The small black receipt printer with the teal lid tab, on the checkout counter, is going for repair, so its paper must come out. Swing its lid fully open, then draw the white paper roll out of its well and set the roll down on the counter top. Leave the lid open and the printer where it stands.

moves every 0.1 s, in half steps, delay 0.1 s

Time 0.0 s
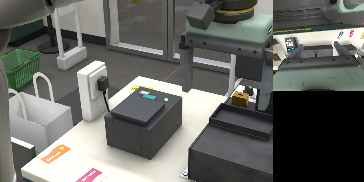C529 R529573381500600500415500552110e442539375

hold
R494502514
R487504535500500500494
R477506556
R471508570500500500495
R465510585
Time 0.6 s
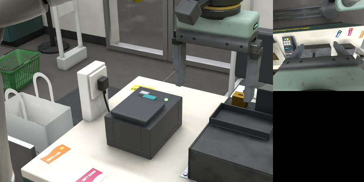C529 R525574392500600500415501552099e438538375

R464510594500500500496
R461510597
R461510597501500501495
R461512597
R461512597500500500496
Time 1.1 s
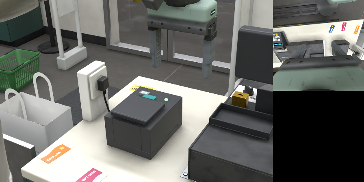C529 R514577418500600500415500552090e436538377

R461512597
R462510599501500501495
R464512597
R464514597500500500495
R464516597
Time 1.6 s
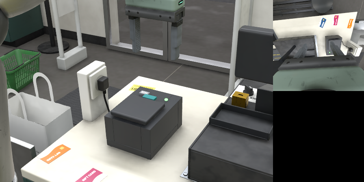C529 R503581446500600499415500552076e441539383

R468522599503500500496
R475530597
R481538595500500500496
R488546593
R495554592501500501496
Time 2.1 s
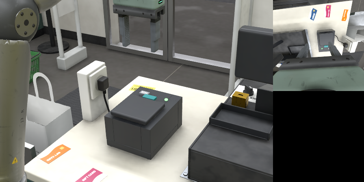C529 R497590472500600499415500552068e450542396

R502560585
R509566581501500499500
R514572576
R519576571500500500495
R522572562
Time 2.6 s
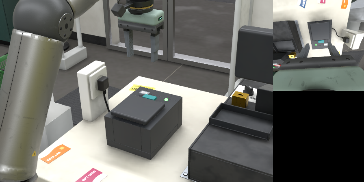C529 R500609494500600499415500552059e460551414

R521566555
R518556544
R515544533
R510528521
hold
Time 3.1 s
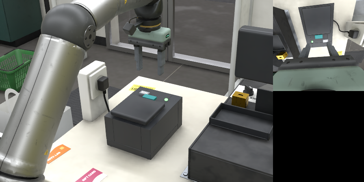C529 R504622505500600499415500552059e465559424

hold
hold
R500504500
R500520500
R499540499
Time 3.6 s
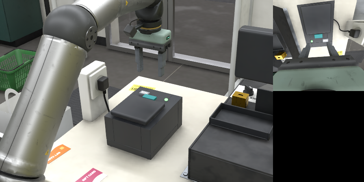C529 R504624506500600500415500552059e466559424

R500556497500498500500
R500562497
R499556499
R497546500
R499532499e510504499
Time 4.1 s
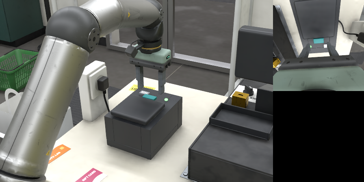C529 R504639505500600500414500552059e467561425

R499522499500500500495
R499514496
R494510494500500500489
R497508494
R501508499
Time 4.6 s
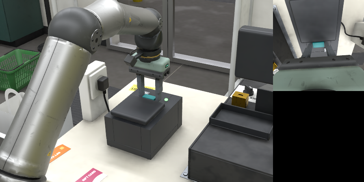C529 R503643504500600500414500552046e468561424

hold
hold
R500500500500500500460
R500500500500500500460
R501500499500500500490
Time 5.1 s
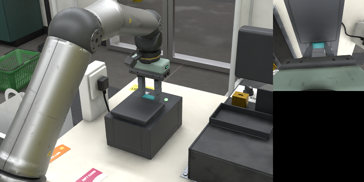C529 R503644504500600500414500552039e468561425

R501500499500500500490
R501500499500500500490
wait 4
R500490497
R499478496
R494458491
R490444484
R485436473
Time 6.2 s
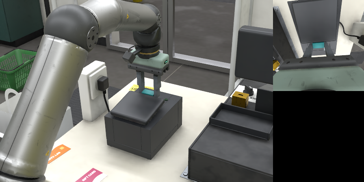C529 R502637503501600501414500552040e465558422

R476428462
R466430446
R461438435
R454452425
R453468420
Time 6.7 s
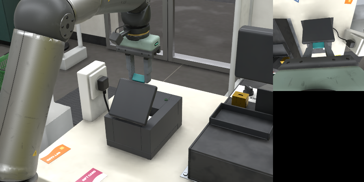C529 R494619489502600503414500552040e455547407

R454486422
R458498429
R464508440
R472514452
R480516466
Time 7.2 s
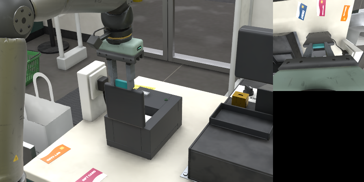C529 R484617473501600502414500552040e444540392

R487514476
R492512486
hold
hold
hold
R500508497497500503520
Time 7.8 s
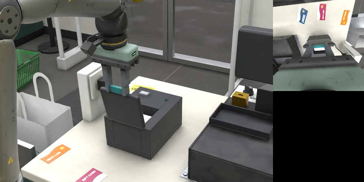C529 R482618470501600502414500551040e442540390

hold
hold
hold
R506500509
R514488520499502501500
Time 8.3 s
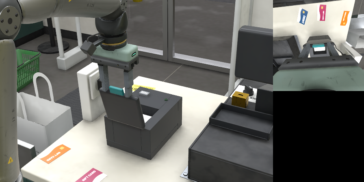C529 R482618469501600501414500552059e442540390

R521480530499516501500
R529480536500538500500
R535490538500558500500
R536500537500574500500
R537504534500582500497
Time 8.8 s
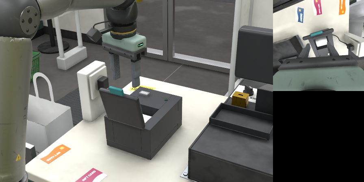C529 R489614478500600500437500577060e449543399

R538506530500582500500
R535510527500582500500
R531512520500584500500
R528514514500582500500
R527516510501582499500
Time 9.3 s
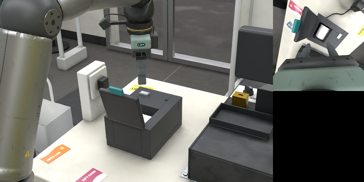C529 R499617485499600500511500599057e454547408

R524518504500582497500
R521520499500584500500
R520524497500584500500
R518526493500582500500
R516528493500582500500
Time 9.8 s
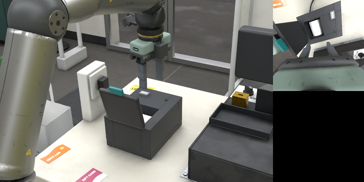C529 R505622486500600500579500562057e455549412

R514530494500582500500
R511532494500582500500
R507532493500584500500e500504506
R507532493500578500500
R506532494499568499500
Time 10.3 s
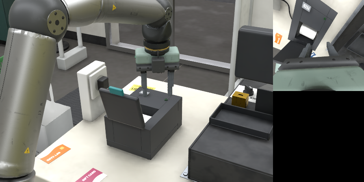C529 R508631484500600500599500488057e455550415

R501526496499556499500
R501520496500544500500
R500514497500528500500
R500506500500512500500
hold
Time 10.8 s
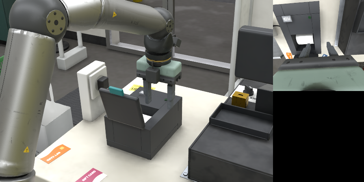C529 R509637483500600500586500449057e454551417

hold
hold
R500524500
R500548500
R500558500
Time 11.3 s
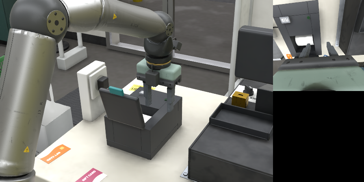C529 R509642483500600500586500448057e454552418

R500552500
R500540500
R500524500
R499512499
hold
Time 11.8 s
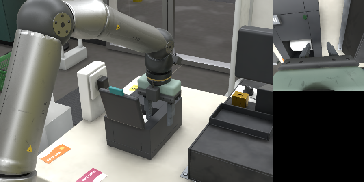C529 R509650483500600501586501448056e456553420

hold
R496508504
R493506510
R489504514
R489504511
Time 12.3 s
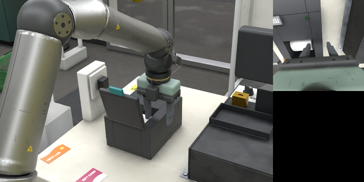C529 R508650484499600500586501448056e455554421

R494498506
R501490499
R516488487
R524494479
R519510485
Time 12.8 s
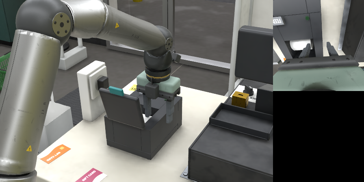C529 R510648483500600500586500448057e456553420

R509522494
R501518499
R500506500
hold
hold
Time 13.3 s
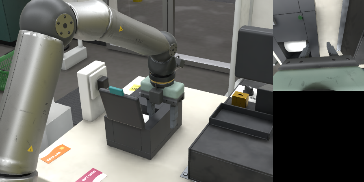C529 R511651482500600500586500448057e457554421

R500512500501500501500
R497524500503500503500
R497528503503500506500
R497524503503500506500
R497514503
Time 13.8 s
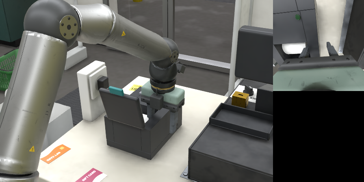C529 R510657482497600502586504448057e459556422

R494504503
hold
hold
R494500500
R490498496
R485498487
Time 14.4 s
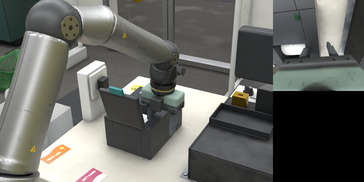C529 R510657482497600502585504448056e458555422

R483496483
R487494493
R496496504
R503496517
R505492523
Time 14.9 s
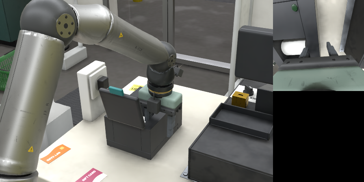C529 R509657480497600502586503448056e457555421

hold
R494494503
R487494490
R482492484
R487492493
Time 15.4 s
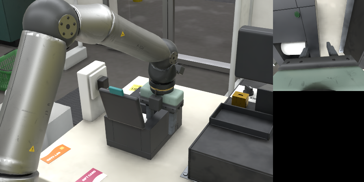C529 R509656480497600502585503448056e457554420

R496496504
R503494517
R507490521
hold
R494494503
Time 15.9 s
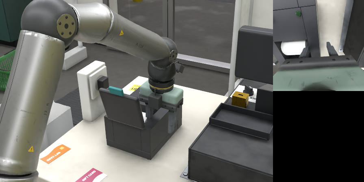C529 R510654482497600501586503448056e457555421

R487492490
R483492486
R487492493
R496494504e506498494
R501492516
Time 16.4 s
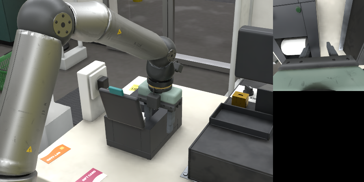C529 R508653480497600502585503448056e457553419

R505490523
R503492520
hold
hold
R496498504
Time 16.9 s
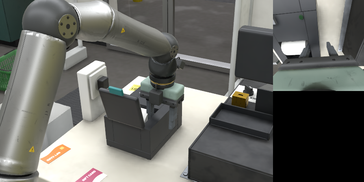C529 R510652482497600501586503448056e458554421

hold
R493496501
R492496497
R487492490
R483490486
R489490491
R496494504
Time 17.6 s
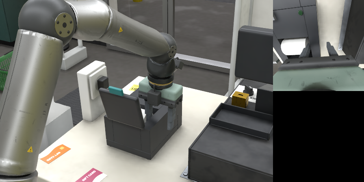C529 R508651480497600502585503448056e456552418

R504492516
R507490521
R501492513
R494494503
R487492490
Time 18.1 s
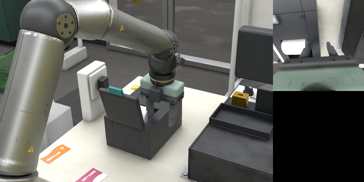C529 R510650482497600502586503448056e457553419

R485490484
R489490491
R496494504
R501492516
R505490523
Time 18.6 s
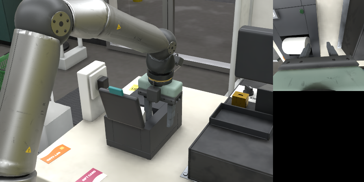C529 R509648480497600502586503448056e456552418

R501494516
R494496503
R489492491
R483490486
R487492493
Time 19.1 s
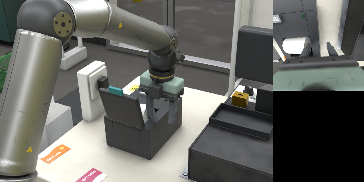C529 R509646480497600502585503448056e455551417

R494494506
R501492516
R504490521
R500494514
R493496501
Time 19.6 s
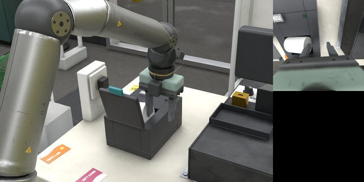C529 R510645482497600502586503448056e456552418

R487494493
R483492489
R487492496
R494494506
R500494514
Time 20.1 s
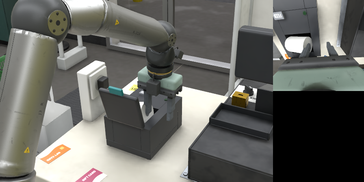C529 R508643480497600502585504448056e455551416

R503494520
R500494514
R491496503
R484494493
R483494489
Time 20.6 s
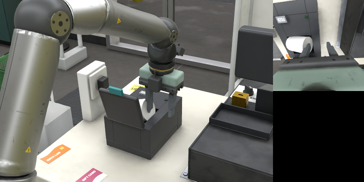C529 R509642481497600502585504448056e455551416

R487494496
R494496506
R498496516
R501494521
hold
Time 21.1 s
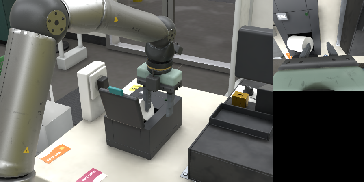C529 R509640481497600502586504448056e455551417

R493498504
R486494494
R482494490
R486496494
R494498506
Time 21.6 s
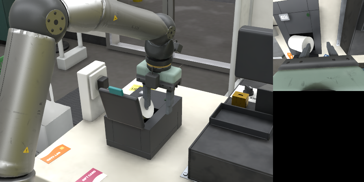C529 R507639480497600502585504448056e454550415

R498496516
R503494523
hold
hold
hold
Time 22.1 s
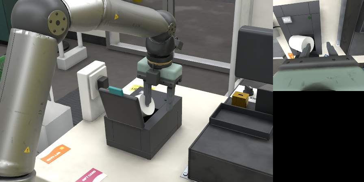C529 R508638483497600502585504448056e454551417

R493500501
R490500499
R486498491
R483496489
hold
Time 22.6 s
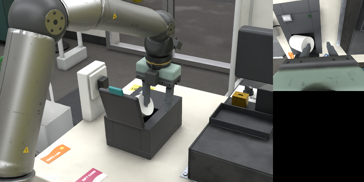C529 R507637481497600502585504448056e453550415

R496498504
R500498514
R503498520
R498498513
R493500501
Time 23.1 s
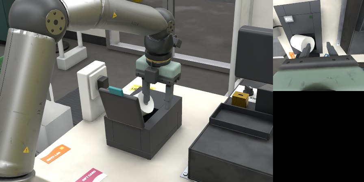C529 R508636483497600502585504448056e454551416

R487498493
R485498487
R489498494
R496498504
R503498514
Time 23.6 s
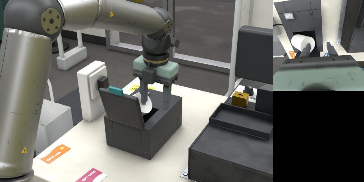C529 R506635481497600502585504448056e453549414

R506498520
R506498511
R501498499
R504488493501496501500
R510478493504490501504
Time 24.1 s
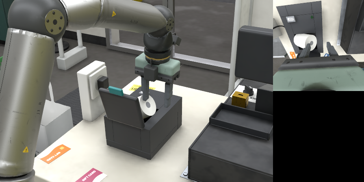C529 R507634483496600502586505450057e454550415

R507478499506480503500
R500482503507472504504
R499486504508468503500
R496488504508466503504
R494490506508464506500
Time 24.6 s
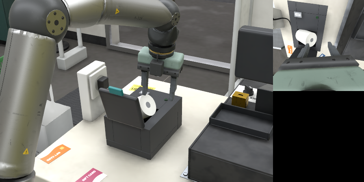C529 R508629483492599507596510474069e455549413

R494490506508466506500
R494492506510466504500
R493494504510466504505
R496496504510466504500
R496498504511468503500
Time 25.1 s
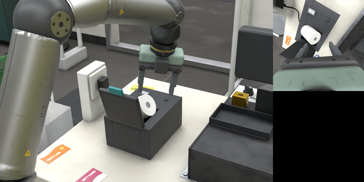C529 R506627485484598512599515508074e458549411

R494498503513468502500
R496500501513466504503
R496502501513468504500
R497502503514468503500
R496502501514468503500
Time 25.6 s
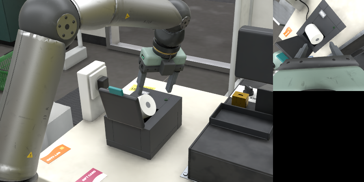C529 R505627485477596518591515540077e460549409

R496504501514468503500
R497506503514468503500
R496504501516468502503
R496506501516468502500e518504490
R494506500514468503500
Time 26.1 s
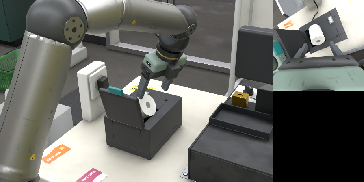C529 R504628486468592523573509567080e464550408

R497506500514468503500
R496506501516470502500
R497506500513474502500
R499506499510480501500
R500504500506488500500
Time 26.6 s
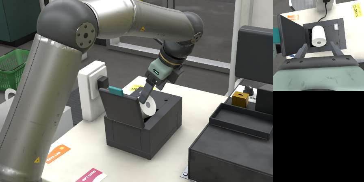C529 R503630486460589524553500585080e468552407

hold
hold
hold
R490520507
R482542513
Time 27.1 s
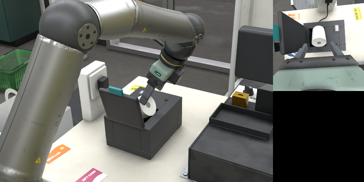C529 R502632486460588524551500586080e469552408

R477550517
R480548514
R486538511
R490524510
R493512504
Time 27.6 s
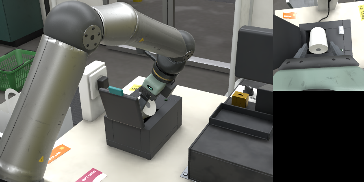C529 R497643490460588524551500586080e470554411

hold
hold
R501500499500500500460
R501500499500500500460
R501500501500500500460
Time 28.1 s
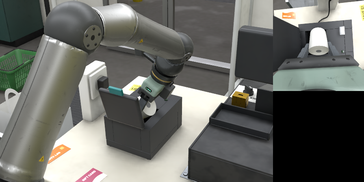C529 R497644490460588524551500586063e470554411

R500500500500500500490
R500498500500500500490
R500492500500500500490
R501484501
R504470499
R506456497
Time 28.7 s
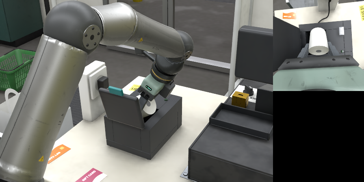C529 R497641490460589524551500586063e469554411

R511442500
R516438502
R513460502
hold
hold
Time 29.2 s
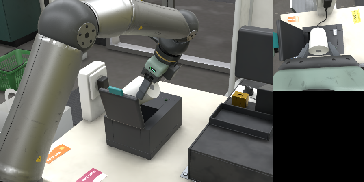C529 R500629490460589524551500586063e468552409

hold
R511498497494500491500
R524496493489500480500
R533496488485500473500
R535496485482500470500
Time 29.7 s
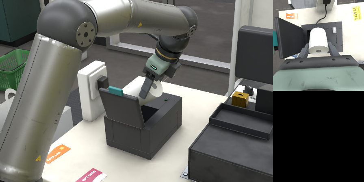C529 R504629489469593519551500586063e466552410

R538494488479500467500
R538494488479500467500
R540494486482500467500
R540496486482500467500
R537498486479500467500
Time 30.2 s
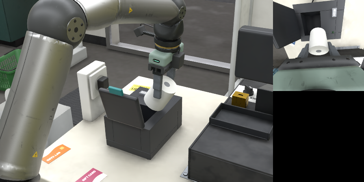C529 R515628485499600501551500586063e461552414

R537502486479502467500
R538512485482500467500
R537528486482500470500
R526560492486500477500
R514590497492500486500
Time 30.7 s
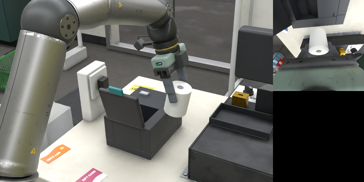C529 R525632482528594483552500586063e458554421

R504598496
R501588499
R500570500
R500554500e514514514
R499534499
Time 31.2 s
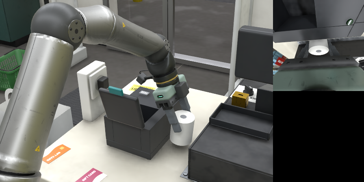C529 R526656481532593481552500586063e461560428

R499520499
R499508501
hold
hold
R499508501501500501517
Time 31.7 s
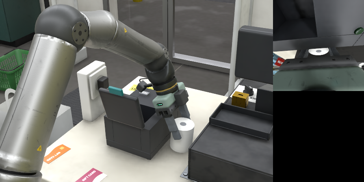C529 R526659481533592480552500586063e461560428

hold
hold
hold
hold
hold
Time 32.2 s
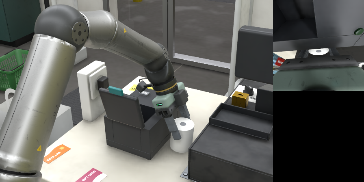C529 R526659481533592480552500585064e461561429

hold
hold
R499492501
R494482503
R489468506
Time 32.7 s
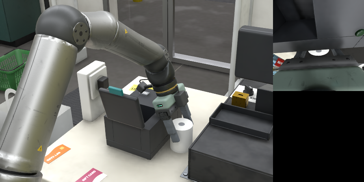C529 R526659481532593481552500586080e461560428

R486456508
R487442507
R491430506
R494422506
R497424503
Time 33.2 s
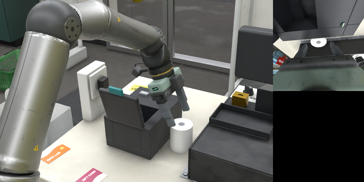C529 R523643483532593481552500586080e457555423

R497430500
R497442500
R499460501
hold
hold
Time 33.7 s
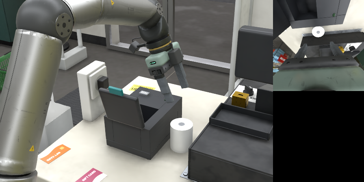C529 R522628483532593481552500586080e455553420

hold
hold
R500500500
hold
hold
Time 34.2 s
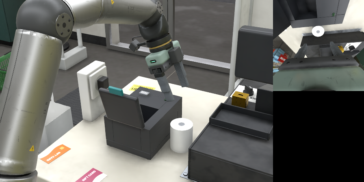C529 R522628483532593481552500586080e455553421

hold
hold
hold
hold
hold
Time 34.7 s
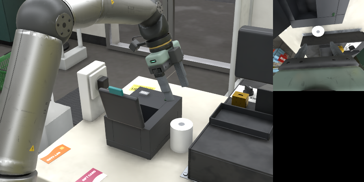C529 R522628483532593481552500586080e455553421

done
